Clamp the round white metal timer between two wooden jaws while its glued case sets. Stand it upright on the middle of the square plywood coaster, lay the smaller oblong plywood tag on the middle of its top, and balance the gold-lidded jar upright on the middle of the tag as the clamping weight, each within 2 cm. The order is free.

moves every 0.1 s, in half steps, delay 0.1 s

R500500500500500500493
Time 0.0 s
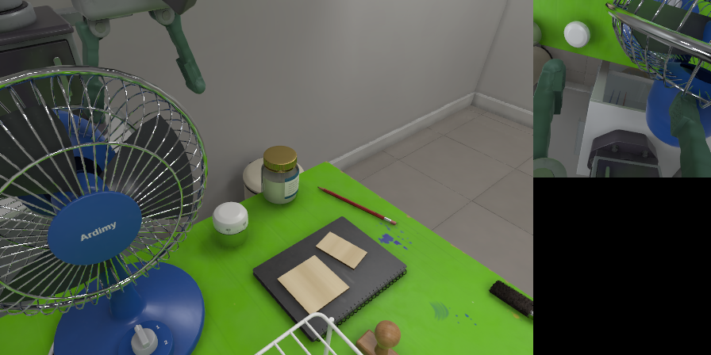C538 R467551345500600501419501441100

R503500508
R510500519498500499472
R521500539494498500500
R534500561490496498471
R544508567489494496500
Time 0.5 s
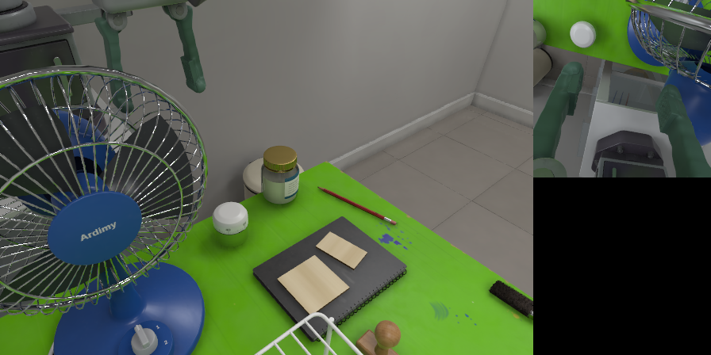C538 R472551353501600496420498440062

R551520561490494494500
R557538542491494494500
R564556519492494493500
R567570499493494491500
R568576490494494489500
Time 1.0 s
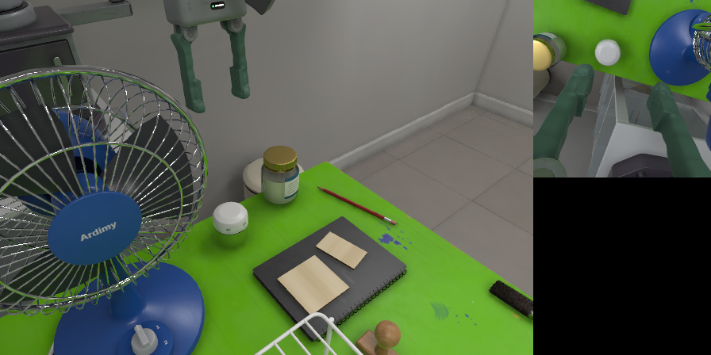C538 R488563362507599487423497436054

R571578489494492489500
R572578487491492490500
R570580487491492490500
R570580487492492488500
R571578485492494488500
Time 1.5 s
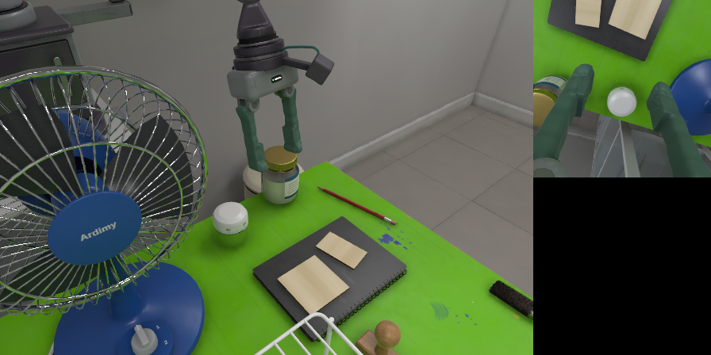C538 R506585359517597481428499431054

R571578485494494489500
R571578485493492491500
R571578485491492490500
R568574486491494490500
R562570486491494490500
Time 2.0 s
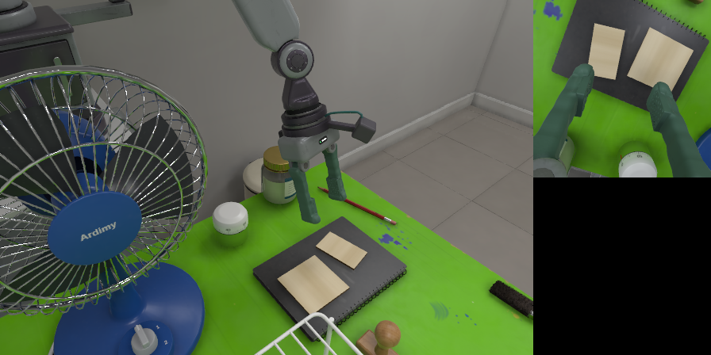C538 R523605356525594476432500427054

R550564488493494491500
R534556490496496494500
R520540493
R509526495
R503514497
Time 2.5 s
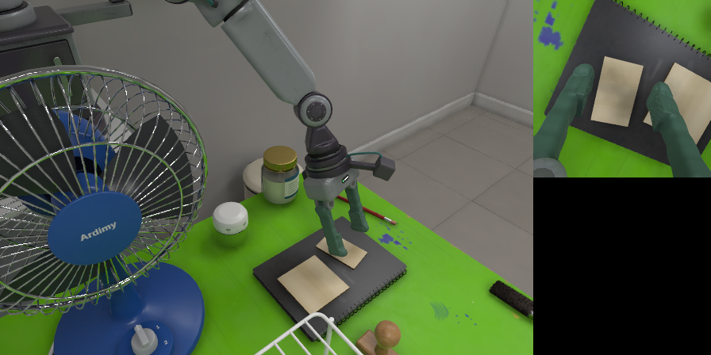C538 R533620354530592474434500425054

hold
hold
R500502500
R500514500499500497500
R499526502
R499524502498500499500
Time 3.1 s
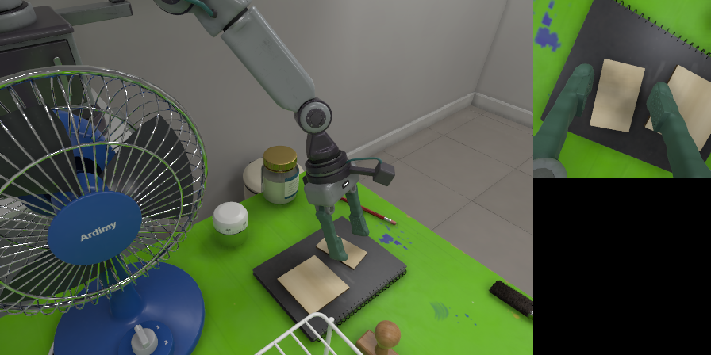C538 R533623354531591473434500425054

R499516502498502499500
R499510502
R500506500
hold
hold
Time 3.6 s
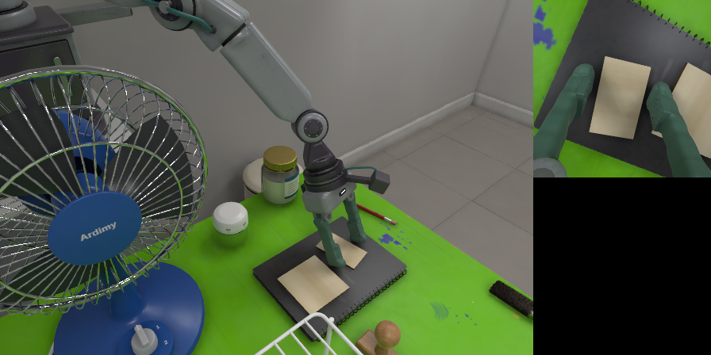C538 R533625354532591472434500425054

R498506499500500500490
R498506499500500500490
R497506501500500500489
hold
hold
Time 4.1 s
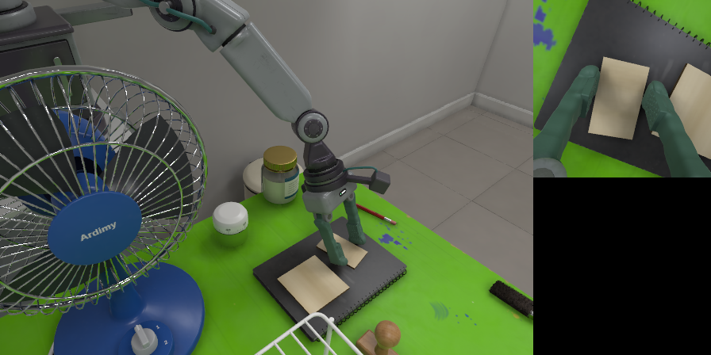C538 R533625354532591472434500425043

hold
R495506502501502503500
R489506506502504505500
R481508516507508509500
R471508525512514513500
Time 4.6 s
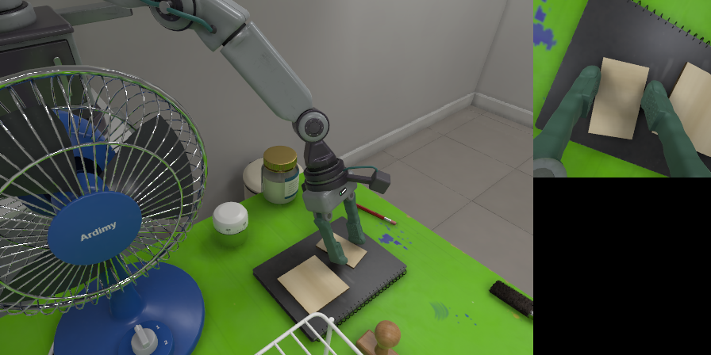C538 R532625355530591472432500427041

R462510530515518517500
R460512530519518518500
R466510527518516516500
R478510517
hold
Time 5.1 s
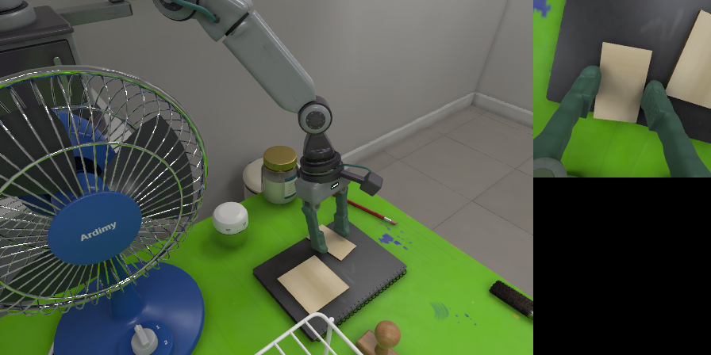C538 R525625362515597482422501437041

hold
R500500500500500500500
hold
hold
hold
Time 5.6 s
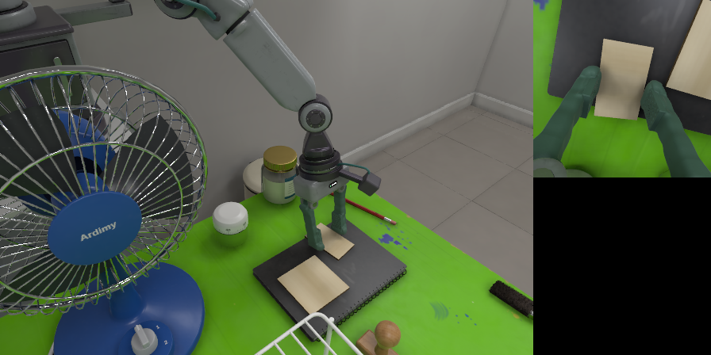C538 R525625362515597482422500437040

hold
R497496501502498501514
R497492503503496503500
R495492507508492507500
R492494510511488511500
R493496508508490507500
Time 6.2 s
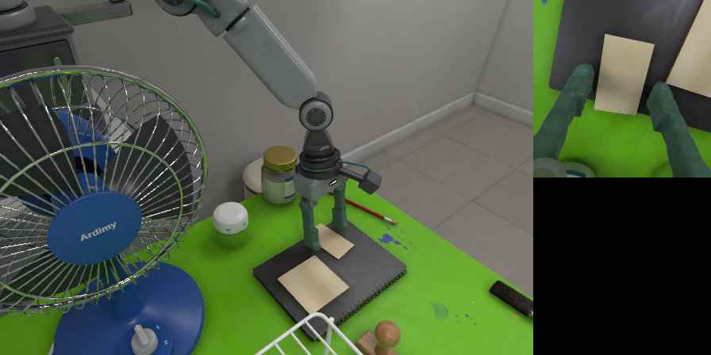C538 R525624363513598485424500435054

hold
hold
hold
R500502500
R499506502
R499508502
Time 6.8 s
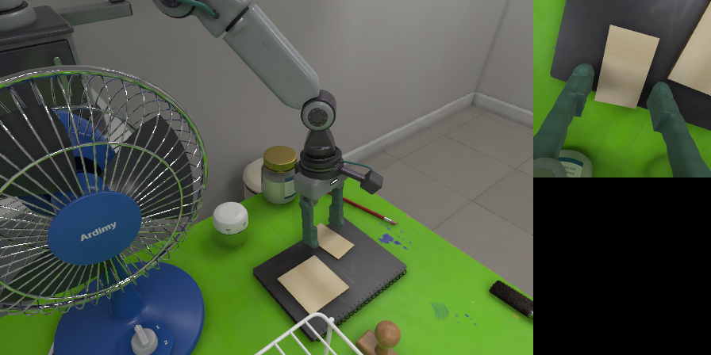C538 R523624364510599489427500431054

R500508500
R500508500
R500506500
R500504500
R500506500
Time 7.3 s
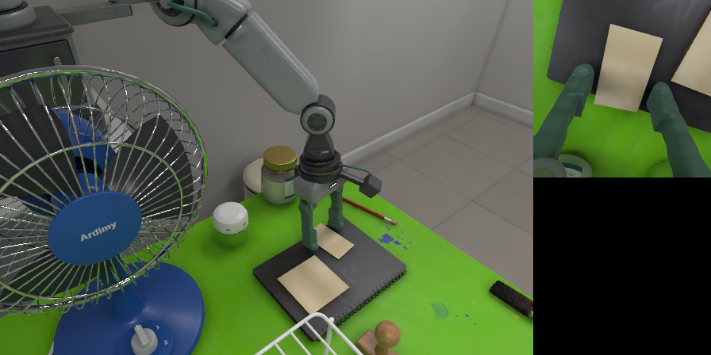C538 R523626364510599489427500431054

R500506500
R498500499
hold
hold
hold
hold
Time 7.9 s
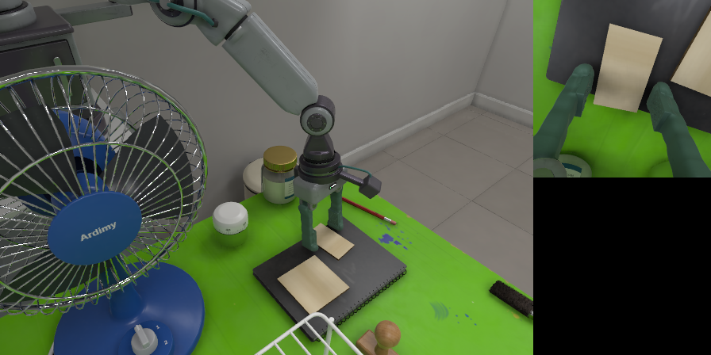C538 R523626364510599489427500431054

hold
R502504501
R502506501500500500488
hold
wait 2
R497506501500500500497
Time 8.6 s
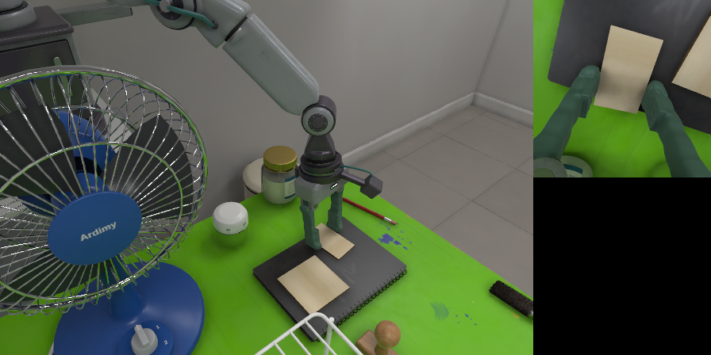C538 R524626364510599490427500431043

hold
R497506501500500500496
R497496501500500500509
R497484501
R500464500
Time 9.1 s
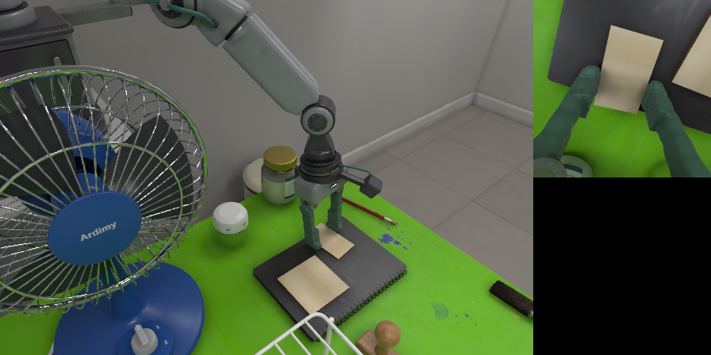C538 R524625364511599489427500431043

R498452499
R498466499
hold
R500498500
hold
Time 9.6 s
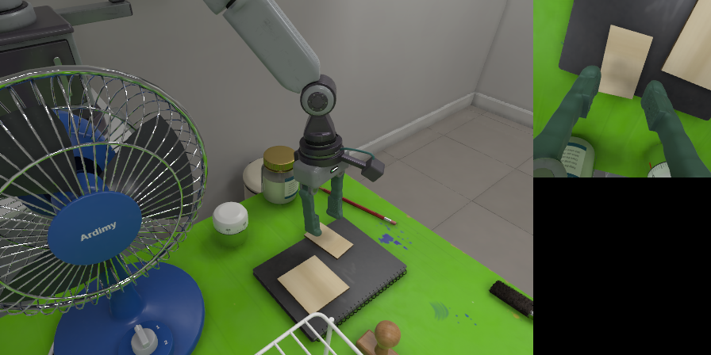C538 R523618364510599489427500431042

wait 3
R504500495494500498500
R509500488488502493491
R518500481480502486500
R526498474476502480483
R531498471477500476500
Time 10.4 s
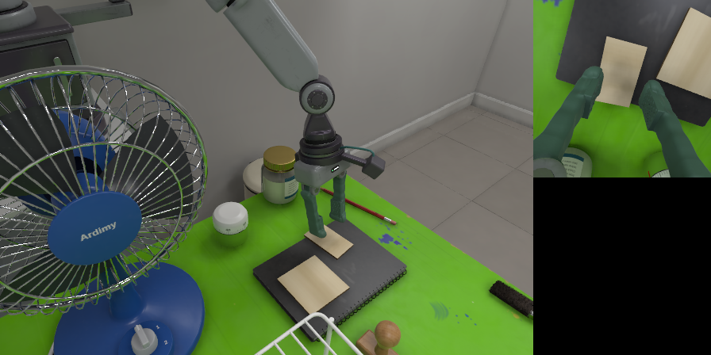C538 R526618361518596478427498432029

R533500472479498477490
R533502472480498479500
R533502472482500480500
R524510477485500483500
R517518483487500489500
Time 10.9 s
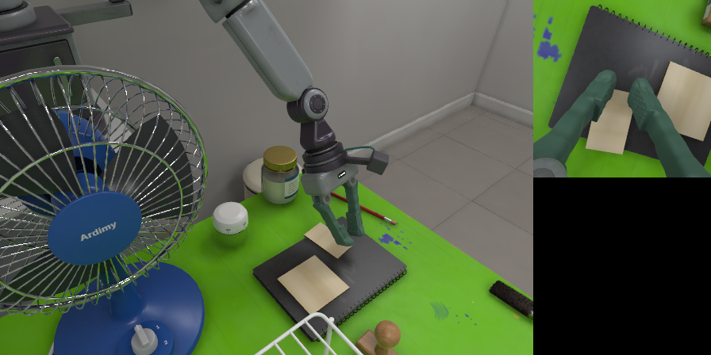C538 R534618353536585462427500432014

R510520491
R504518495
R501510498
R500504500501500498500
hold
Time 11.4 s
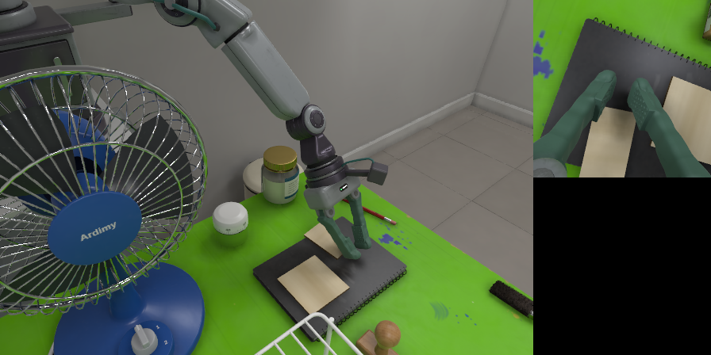C538 R536622351538582458427499432014

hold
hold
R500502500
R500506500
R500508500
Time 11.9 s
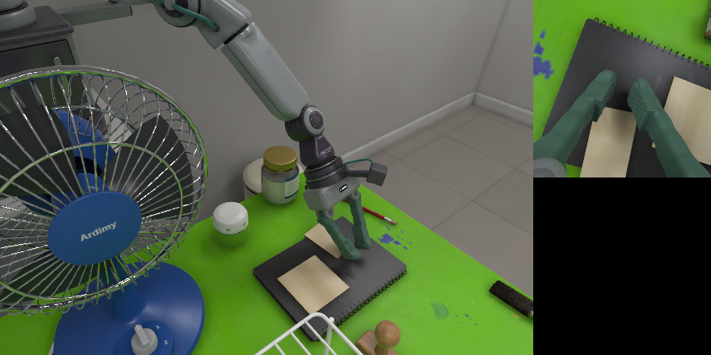C538 R536623351539582458427500432014

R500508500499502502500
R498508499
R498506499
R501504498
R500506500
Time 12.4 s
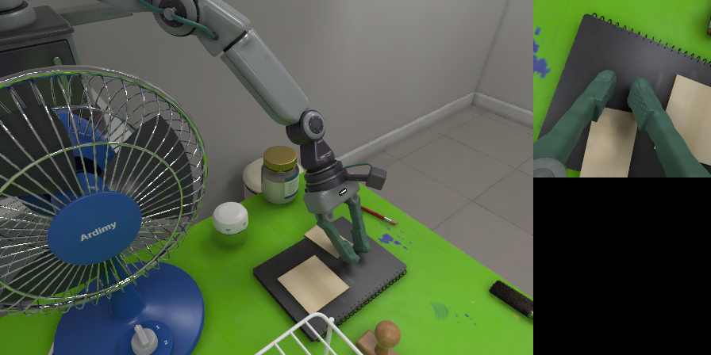C538 R536625351538582458426500432014

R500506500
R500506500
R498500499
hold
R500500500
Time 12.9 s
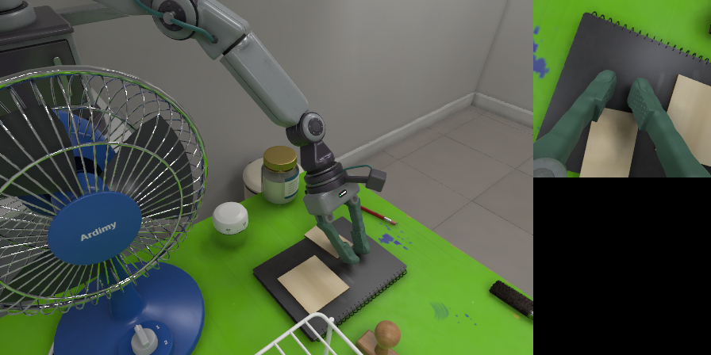C538 R536625351538582458426500433014

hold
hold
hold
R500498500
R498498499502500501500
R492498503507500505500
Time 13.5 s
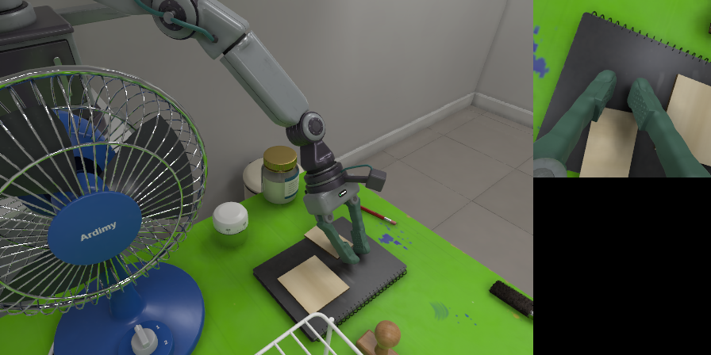C538 R536625351538583458426500433014

R486500509511500511500
R484502513513500511500
R484502513513500511500
R484502513511500511500
R484502513509500510500
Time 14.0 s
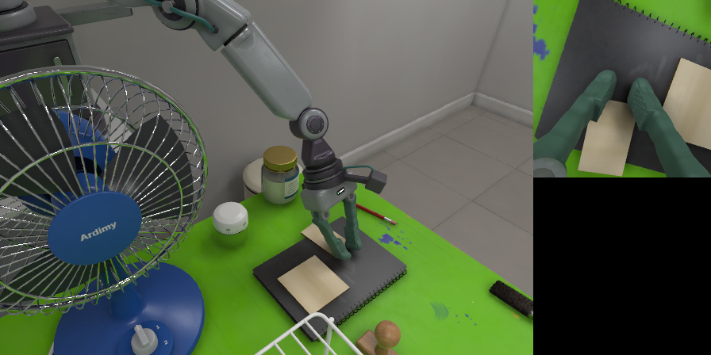C538 R532625354531589467426500432014

R488502508506500507500
hold
R498494499
R498486499502500501506
R492482510508500507500
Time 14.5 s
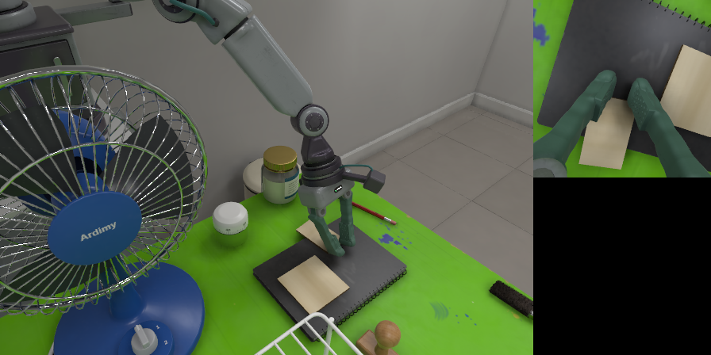C538 R530624355527592471426500432019

R478488523516502515525
R465496540525502525500
R453502553532500532525
R461506549530498527500
R473508535523500518500
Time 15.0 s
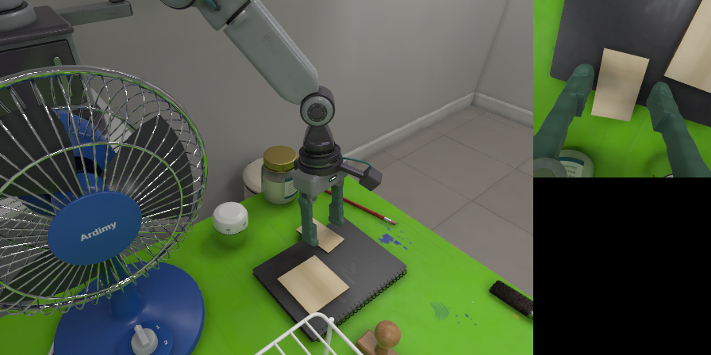C538 R522623366506599492426499432055

R484506518512500509500
hold
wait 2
R499500502
R496500505
R493500508
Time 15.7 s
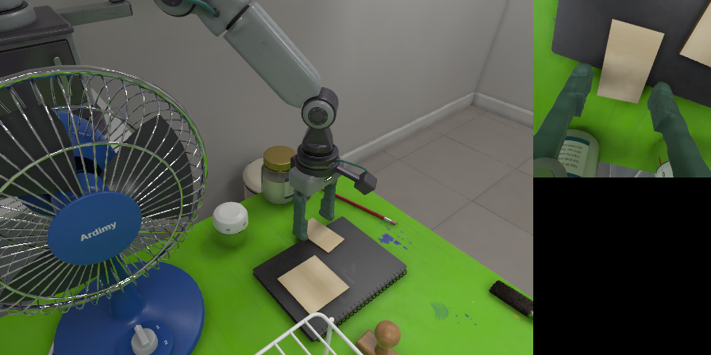C538 R520624368503600497426500432055

R491502507
R491502507
R493502508
R493504508
R493506506
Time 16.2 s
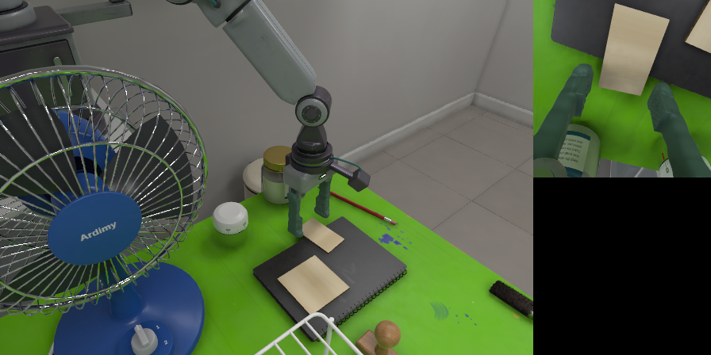C538 R517624371503600497426500432055

R495506507
R497508503
R497510501
R500510500
R502508501
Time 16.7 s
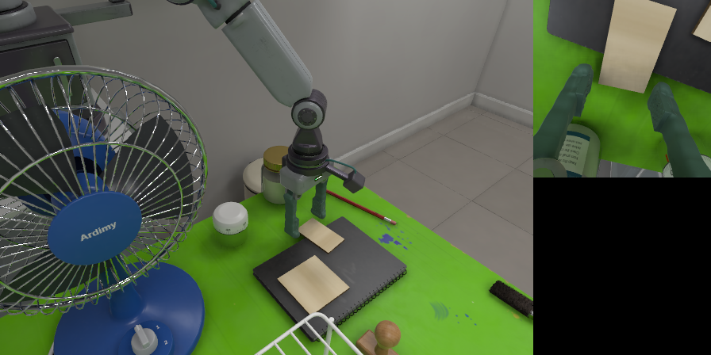C538 R516626371503600497426500432055

R500508500
R500506500
R501504498
hold
hold
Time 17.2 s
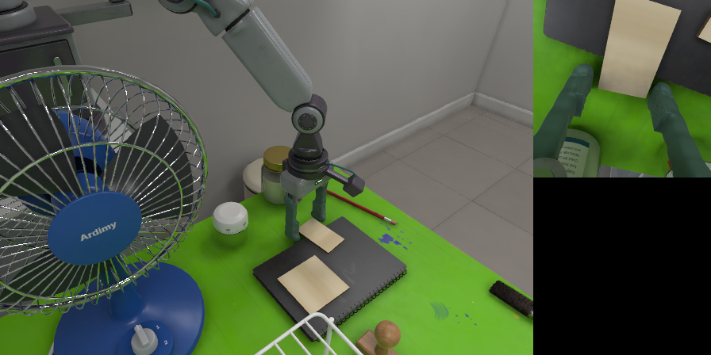C538 R516628371503600497426500432055

R500500500500500500486
hold
hold
hold
R500498500
R500494500500500500496
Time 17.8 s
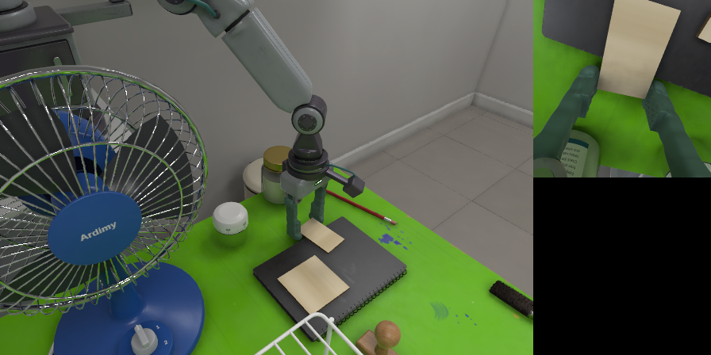C538 R516628371503600497426500432044

R500490500
R500488500
R500488500
R500488500
R500488500
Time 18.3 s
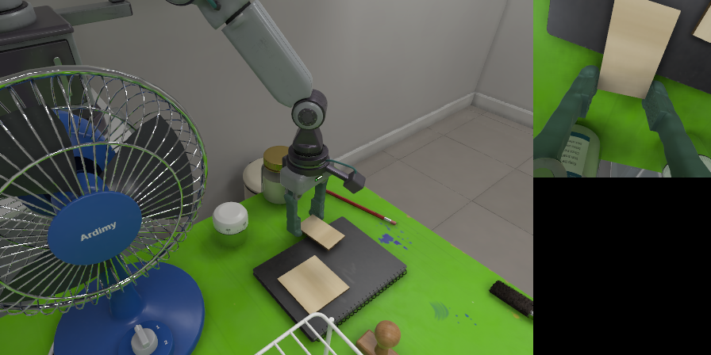C538 R516625371503600497426500432044

R500488500
R500488500
R499490502
R500490500
R500488500
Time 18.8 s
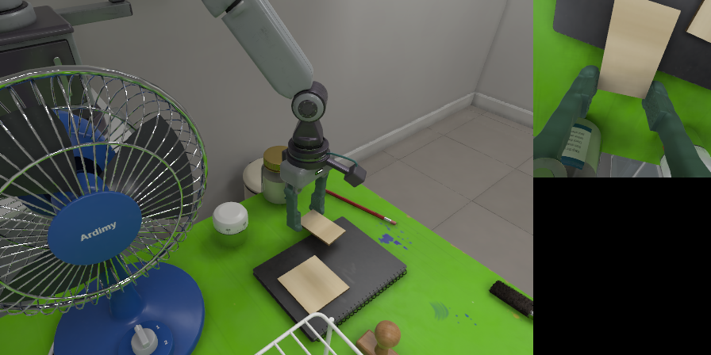C538 R516622371503600497426500432044

R500488500
R500490500
hold
hold
hold
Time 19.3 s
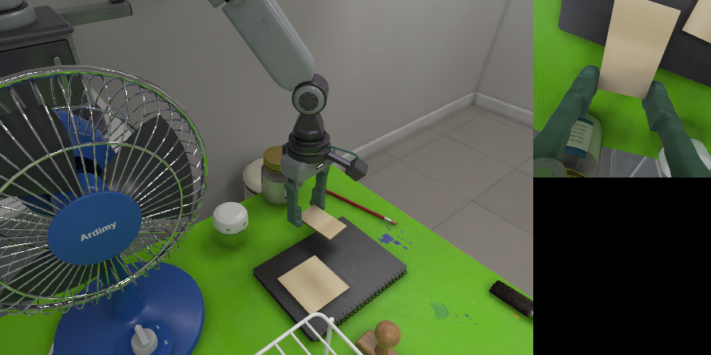C538 R516620371503600497426500432044

R494496500502498501500
R483492500502494501500
R465482501500488500500
R450472502500484500500
R433464501502480501500
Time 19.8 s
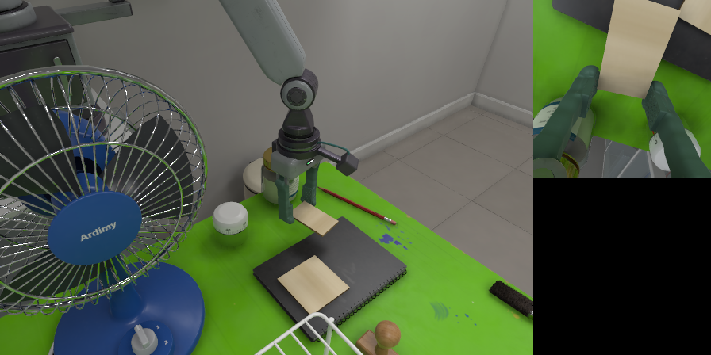C538 R509616372503600498432500427044

R422464501502476501500
R411468501499472502500
R404478503499472502500
R402490502501472503500
R409502503501472503500
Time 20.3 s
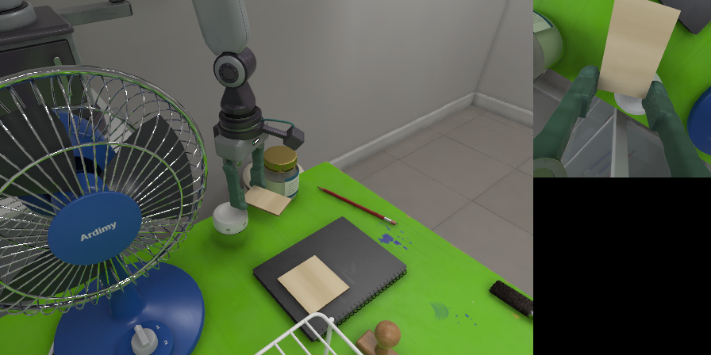C538 R486609372504600499452501412044

R430514503499478502500
R454522501500486500500
R478520500
R494516500
R500510500499500502500
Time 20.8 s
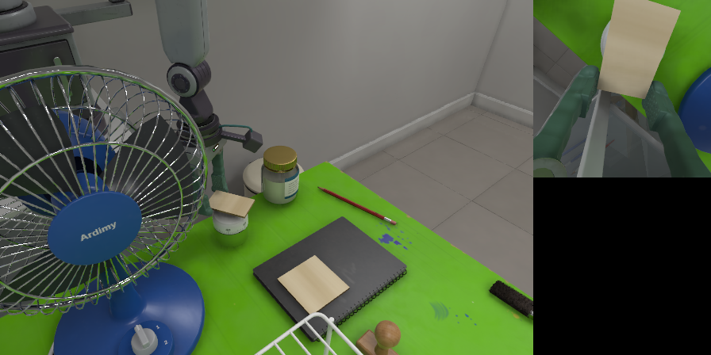C538 R475613372504600499463500407044

hold
hold
hold
R500502500
R498506499
R499508497
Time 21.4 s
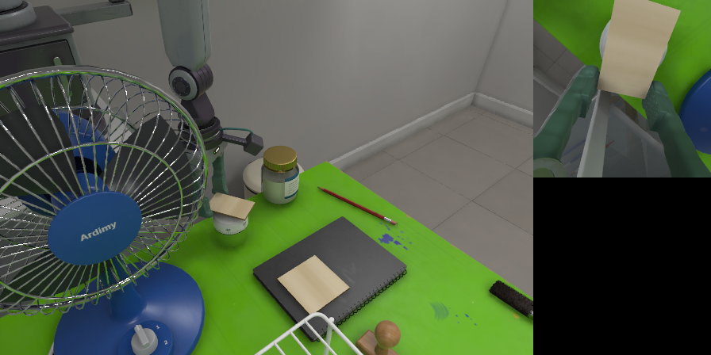C538 R475614372503600499463500407044

R499508497
R500506500
R500506500
R500504500500500500540
R500500500500500500540
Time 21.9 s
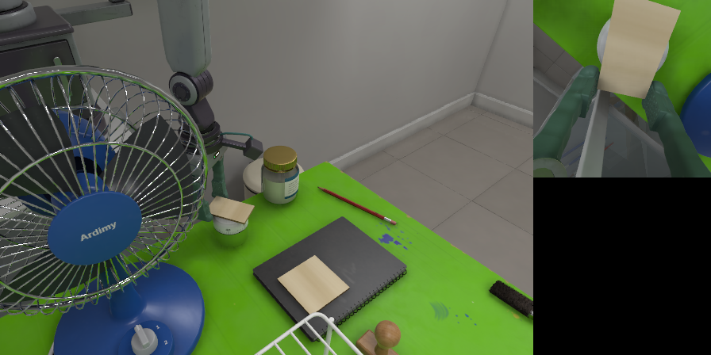C538 R475616372503600499463500407044

R500500500500500500540
R500500500500500500533
hold
hold
hold
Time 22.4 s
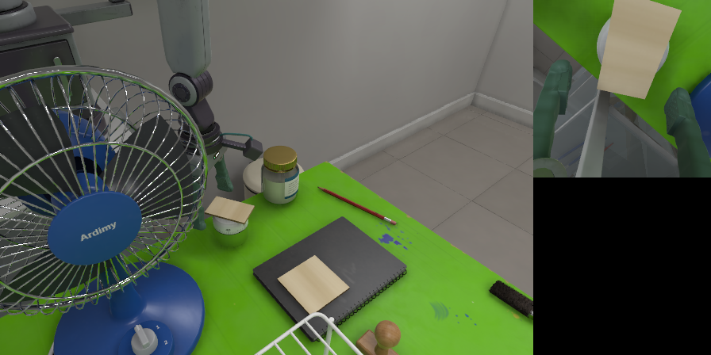C538 R475616372503600499463500407090

R503500499
R510508497497500492500
R517518494495500485500
R525528491491500479500
R533534487489500474500
R531534487491500473500
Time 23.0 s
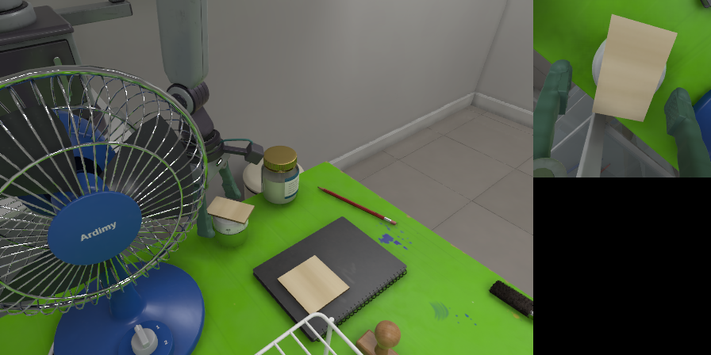C538 R480621370518598492463499407090

R526532489492500477500
R516524493494500487500
R505516498498500495500
hold
R500504500
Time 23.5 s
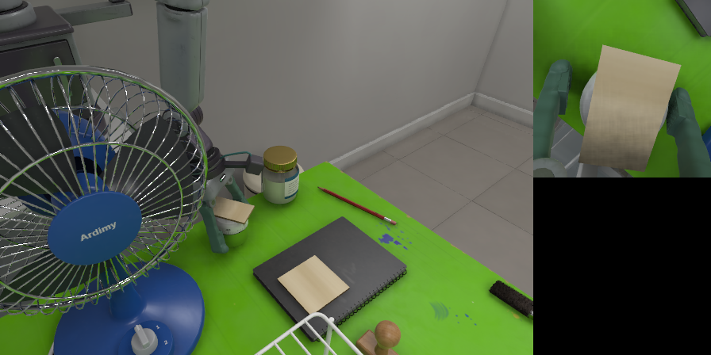C538 R484627368528595488463500407090

hold
R500500500500500500460
R500498500500500500460
R500500500500500500460
R500500500500500500460
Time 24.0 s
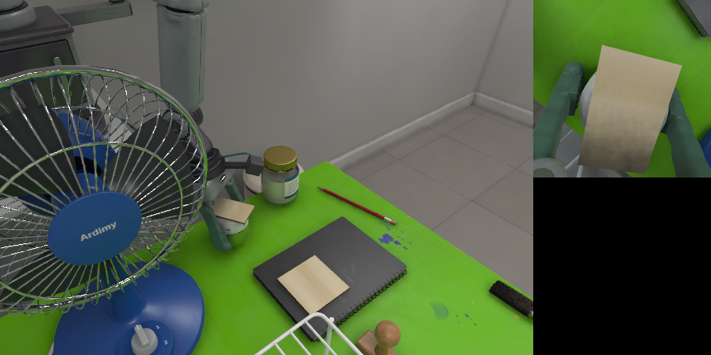C538 R484627368528595488463500407062

R499500502500500500490
R499500502500500500490
R500496500500500500490
R500488500
R500476500
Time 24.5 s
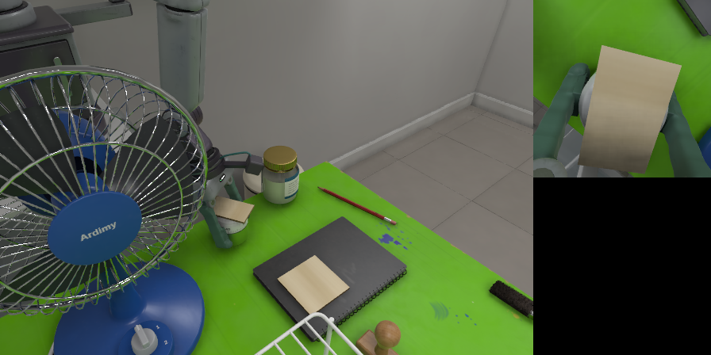C538 R484626368528595488463500407061

R500468500
R500466500
R500472500
R500482500
hold
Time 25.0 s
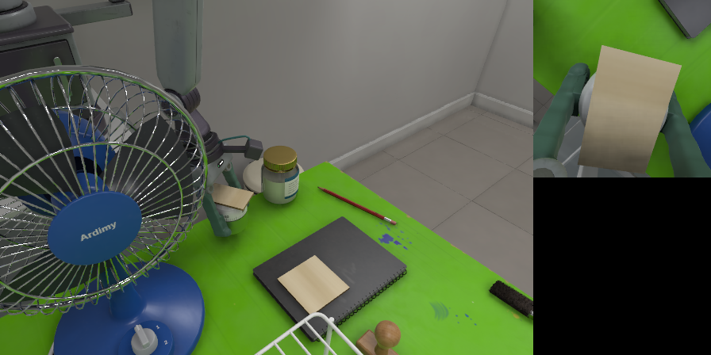C538 R484619368529595488463500407061

hold
hold
R509498493
R520496482500502500500
R536496469500504500500
R550496455500506500500
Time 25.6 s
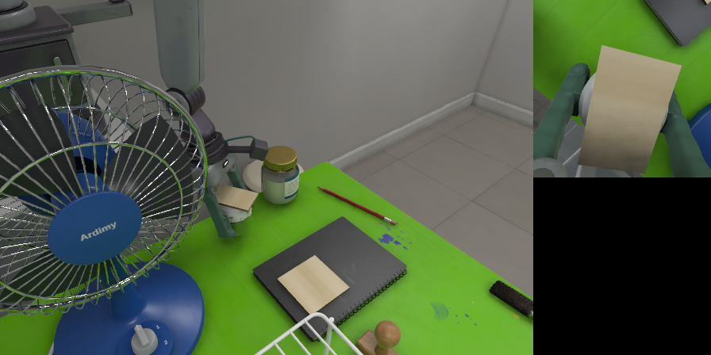C538 R487618366528595488462500408061

R565494444500506500500
R575492435498506499500
R578492432498508499500
R577492436
R568496443498504499500
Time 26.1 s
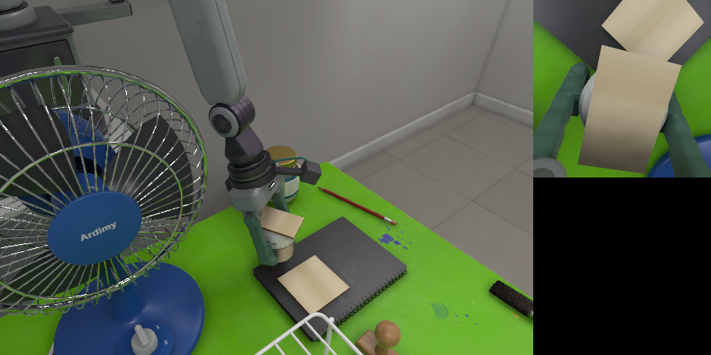C538 R508617348527595487456500410061

R556504451498506499500
R540512464
R526516478
R513514490
R503510497
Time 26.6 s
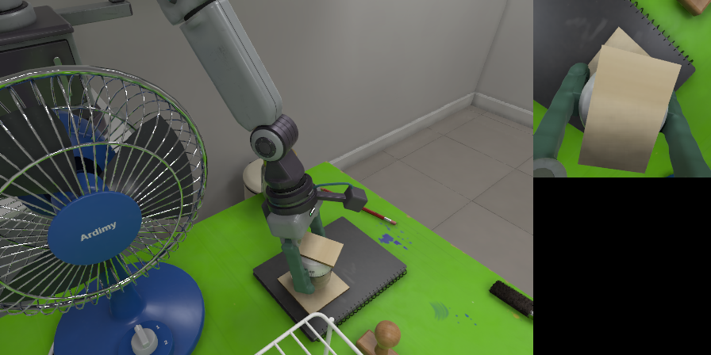C538 R517620340527595486454500411061

R500506500
hold
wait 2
R500500500
R500506500
R500508500
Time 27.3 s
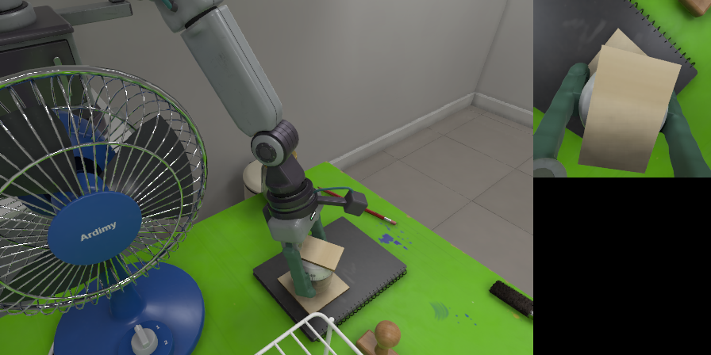C538 R517621340527595485454499411061

R500506500
R500504500
R500504500
R500504500
R500498500
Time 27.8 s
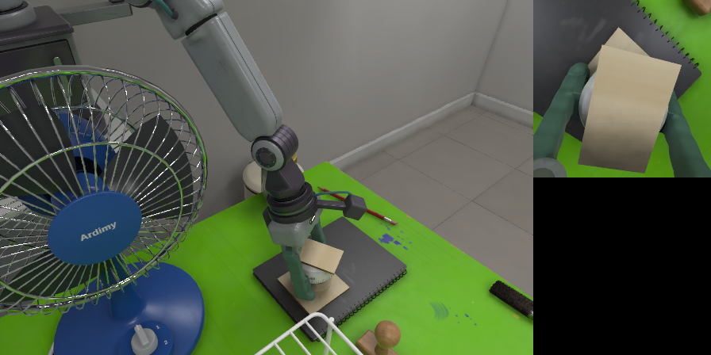C538 R517623340527595486454500411061

hold
hold
R500500500
hold
hold
R500500500500500500529
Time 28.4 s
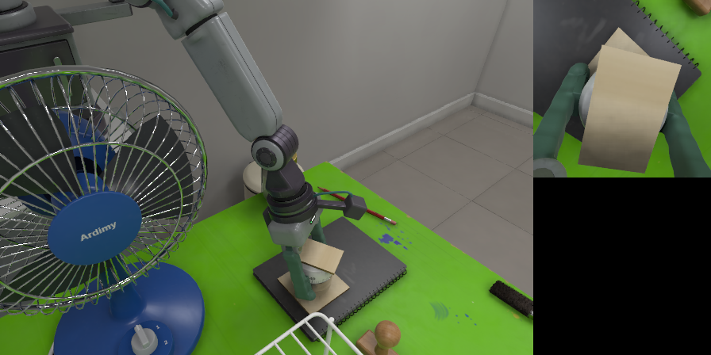C538 R517623340527595485454500411061

hold
hold
hold
hold
R497494501
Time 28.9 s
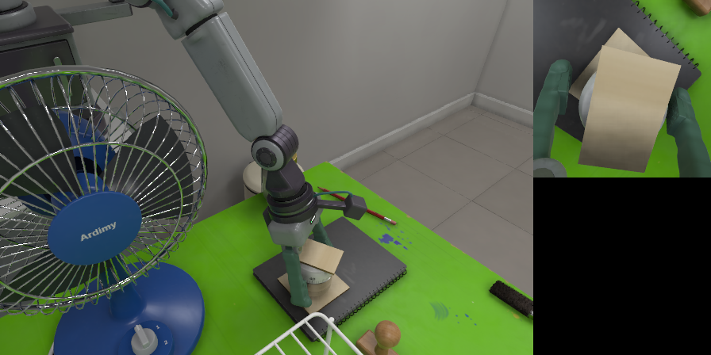C538 R517623340527595485454500411090

R495486502
R492468503
R486452507
R481442516
R478440528500496500504
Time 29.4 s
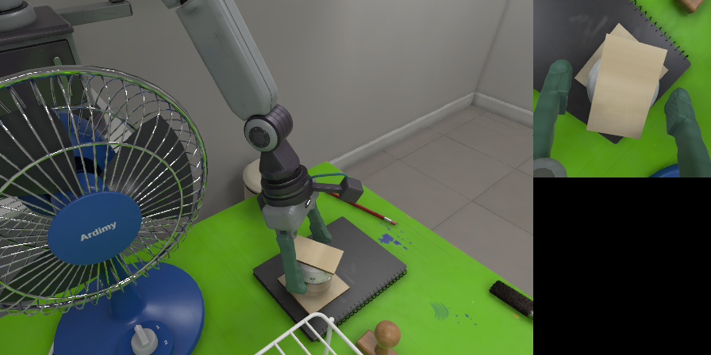C538 R514613341527595485454499411090

R479446548500492500500
R479456569500486500500
R478466588500482500500
R477472601500480500506
R477478607502478501500
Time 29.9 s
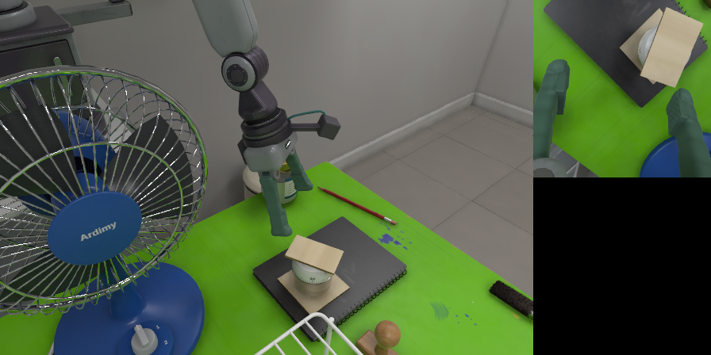C538 R508601361530595489467499406100

R476486609502478501500
R476494611502476501500
R476498609503476499500
R479504597501480498500
R483510581500484500500
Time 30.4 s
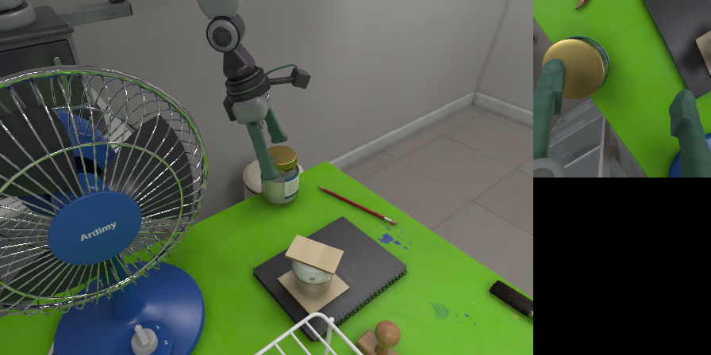C538 R502599389532595495487500401100

R487514555502488501500
R493514529502492501500
R497510512
R500504504
hold
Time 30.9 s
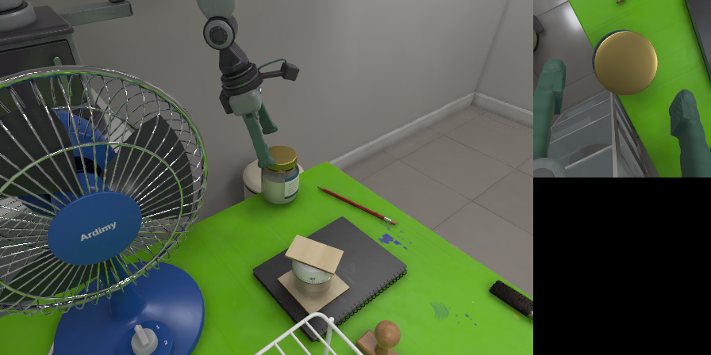C538 R500602398532595498493500400100

hold
R501502498
R503512497
R505524498
R510536497
R514542497
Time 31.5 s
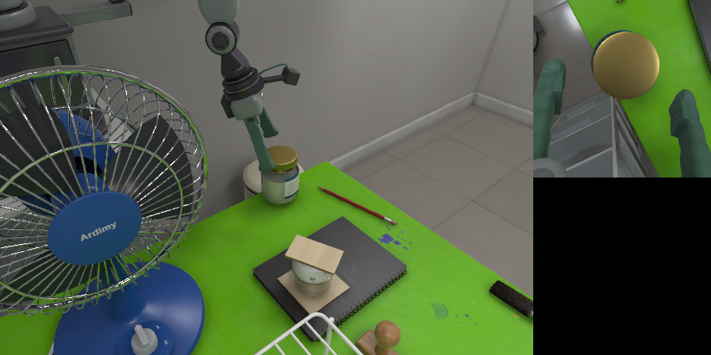C538 R501605397532595498493500400100

R516546498
R516546498
R515540500
R513532499
R509524499
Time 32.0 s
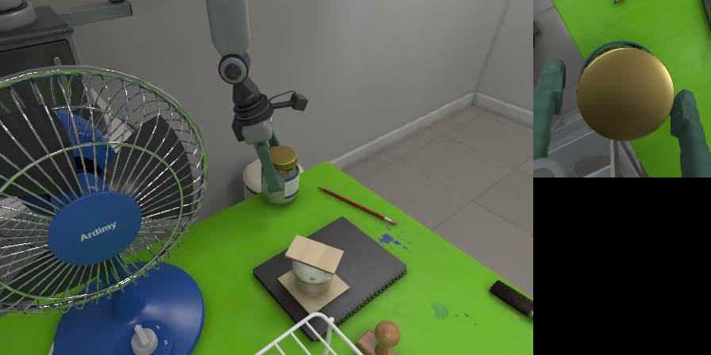C538 R505617397532595498493500400100

R504516500
R502508501
R500502500
hold
R500500500500500500460
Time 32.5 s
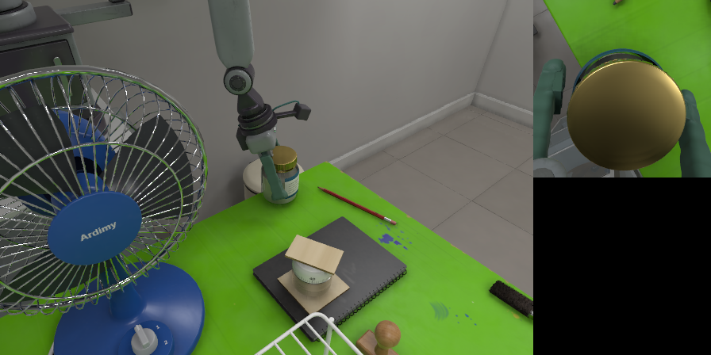C538 R506620397532595498493500400100

R500500500500500500460
R500500500500500500460
R500500500500500500460
R500500500500500500490
R500500500500500500490
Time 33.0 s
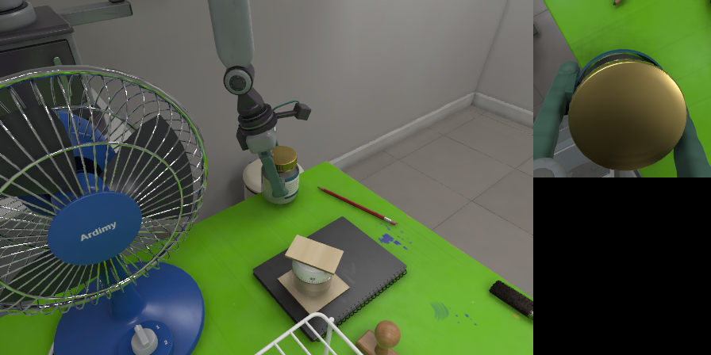C538 R506620397532595498493500400077

R500498500500500500490
R500490500
R500478500
R500464500
R500456500
R500462500
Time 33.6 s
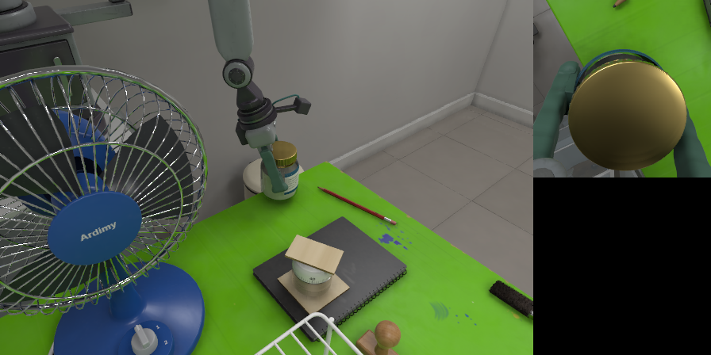C538 R506615397532595498493500400077

R500472500
R500484500
hold
hold
R504494491500502500500
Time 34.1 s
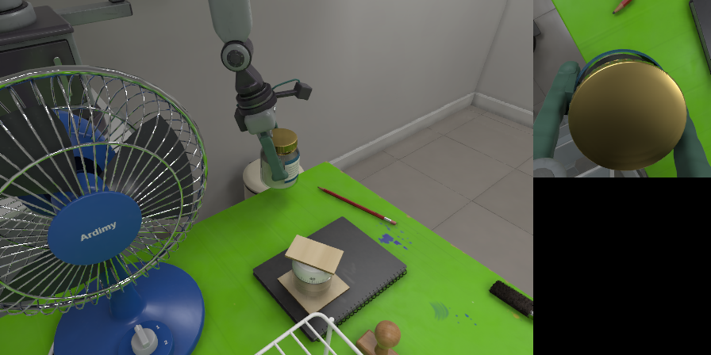C538 R506610397532595498493500400077

R504490478500506500500
R507482460500510500500
R512476442500514500500
R516470427500516500500
R518466417498518499500
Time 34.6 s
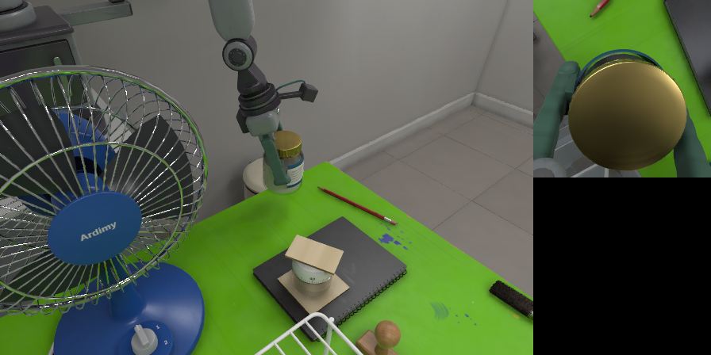C538 R508607388532595496486500401077

R517462412498520499500
R516462412500520500500
R516464410500518500500
R516466410498518499500
R517470408499518497500
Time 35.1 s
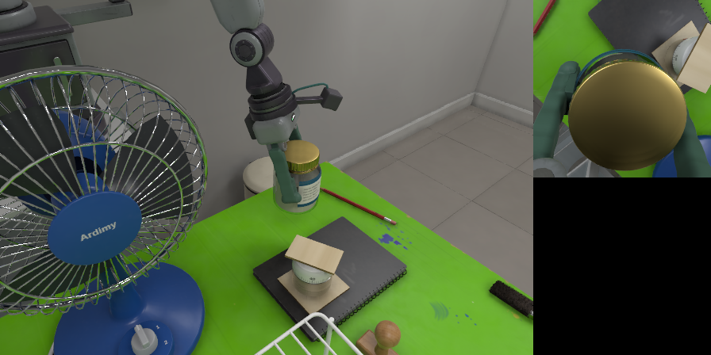C538 R513598365530595490469500405077

R516476410498516499500
R515488420500514500500
R513500434500512500500
R509512456498508499500
R504516474498504499500
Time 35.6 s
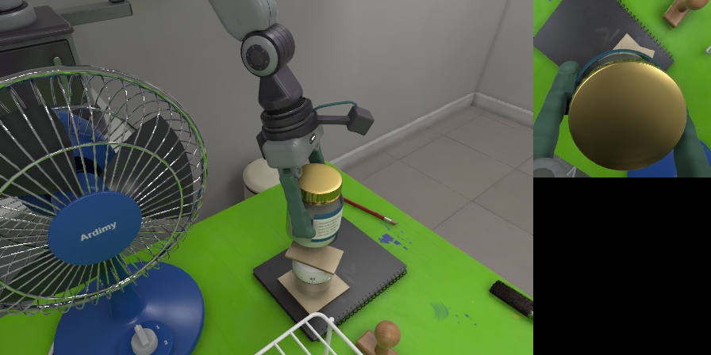C538 R517594342528595486455500411077

R503514488
R501510496
hold
hold
hold
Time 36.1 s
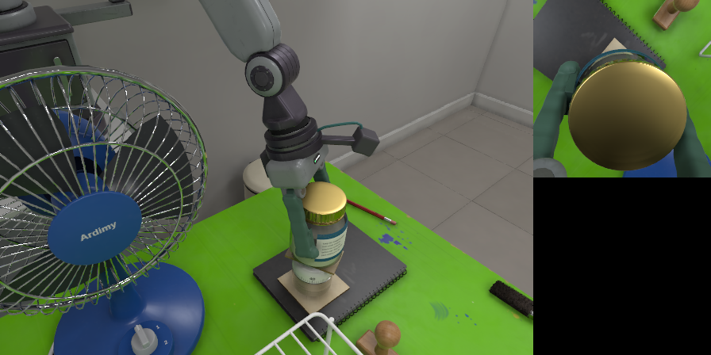C538 R517598339529595485454500411077

R499500502
R500504500
R500508500
R500506500
R500504500
R500502500
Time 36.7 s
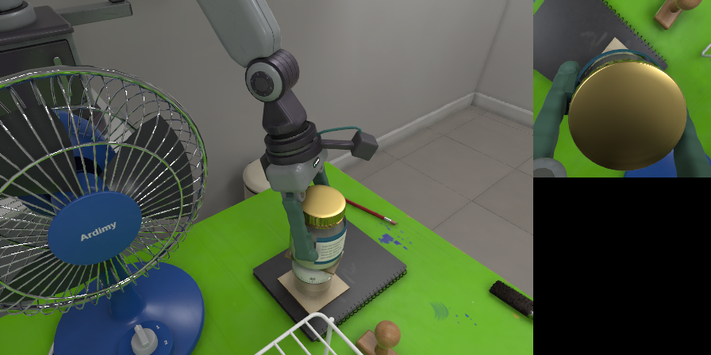C538 R517599340529595485454500411077

R500502500
R500504500
hold
R500498500
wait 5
R500500500500500500523
hold
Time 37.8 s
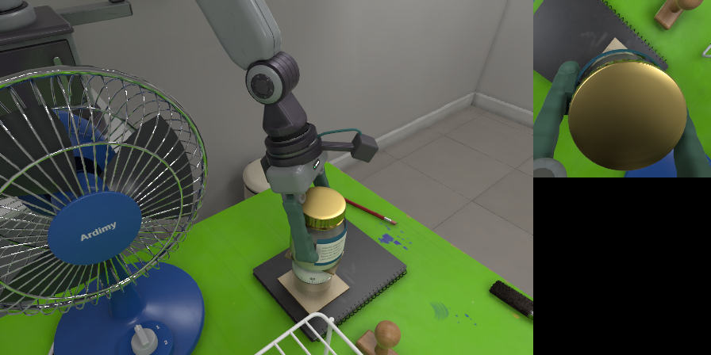C538 R517600340529595485454500411077

hold
hold
hold
hold
R497496501
R495486502
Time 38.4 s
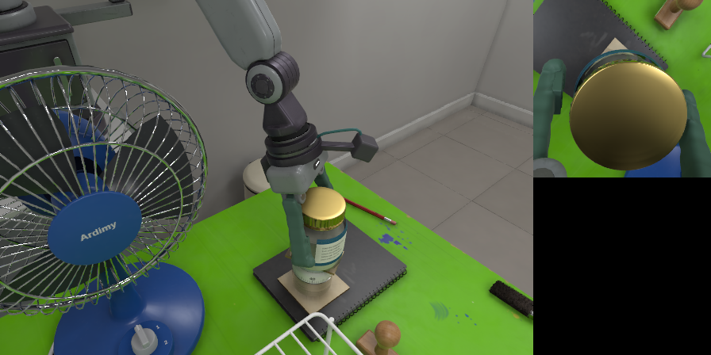C538 R517600340528595485454500411100

R491472505
R486452507
R481438510
R479432511
R480430512
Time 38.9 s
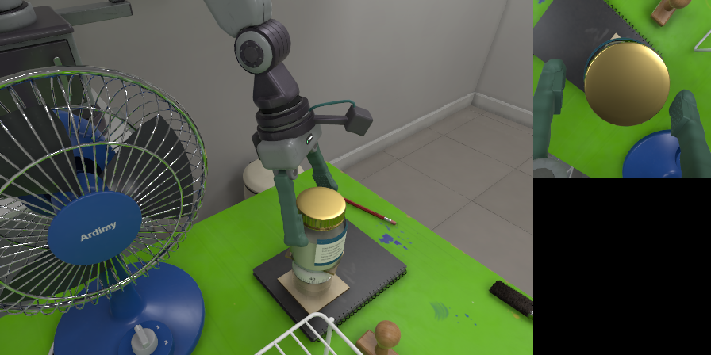C538 R514588341529595485454500411100

R483428510
R486434507
R490450504
R493470502
R497486501
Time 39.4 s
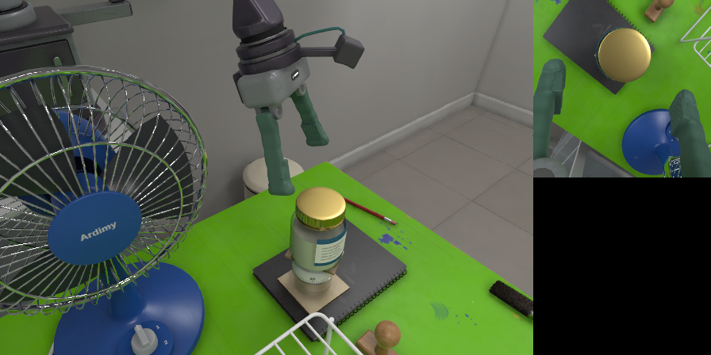C538 R510571344529595485454500411100

R500496500
hold
hold
hold
hold
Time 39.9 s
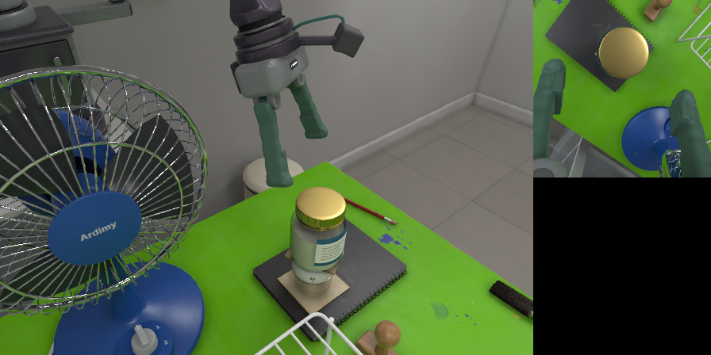C538 R510570344529595485454500411100

hold
hold
hold
hold
hold
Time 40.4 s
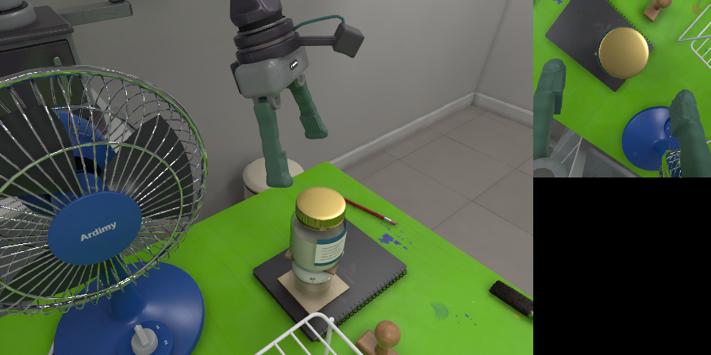C538 R510570344529595485454500411100

done
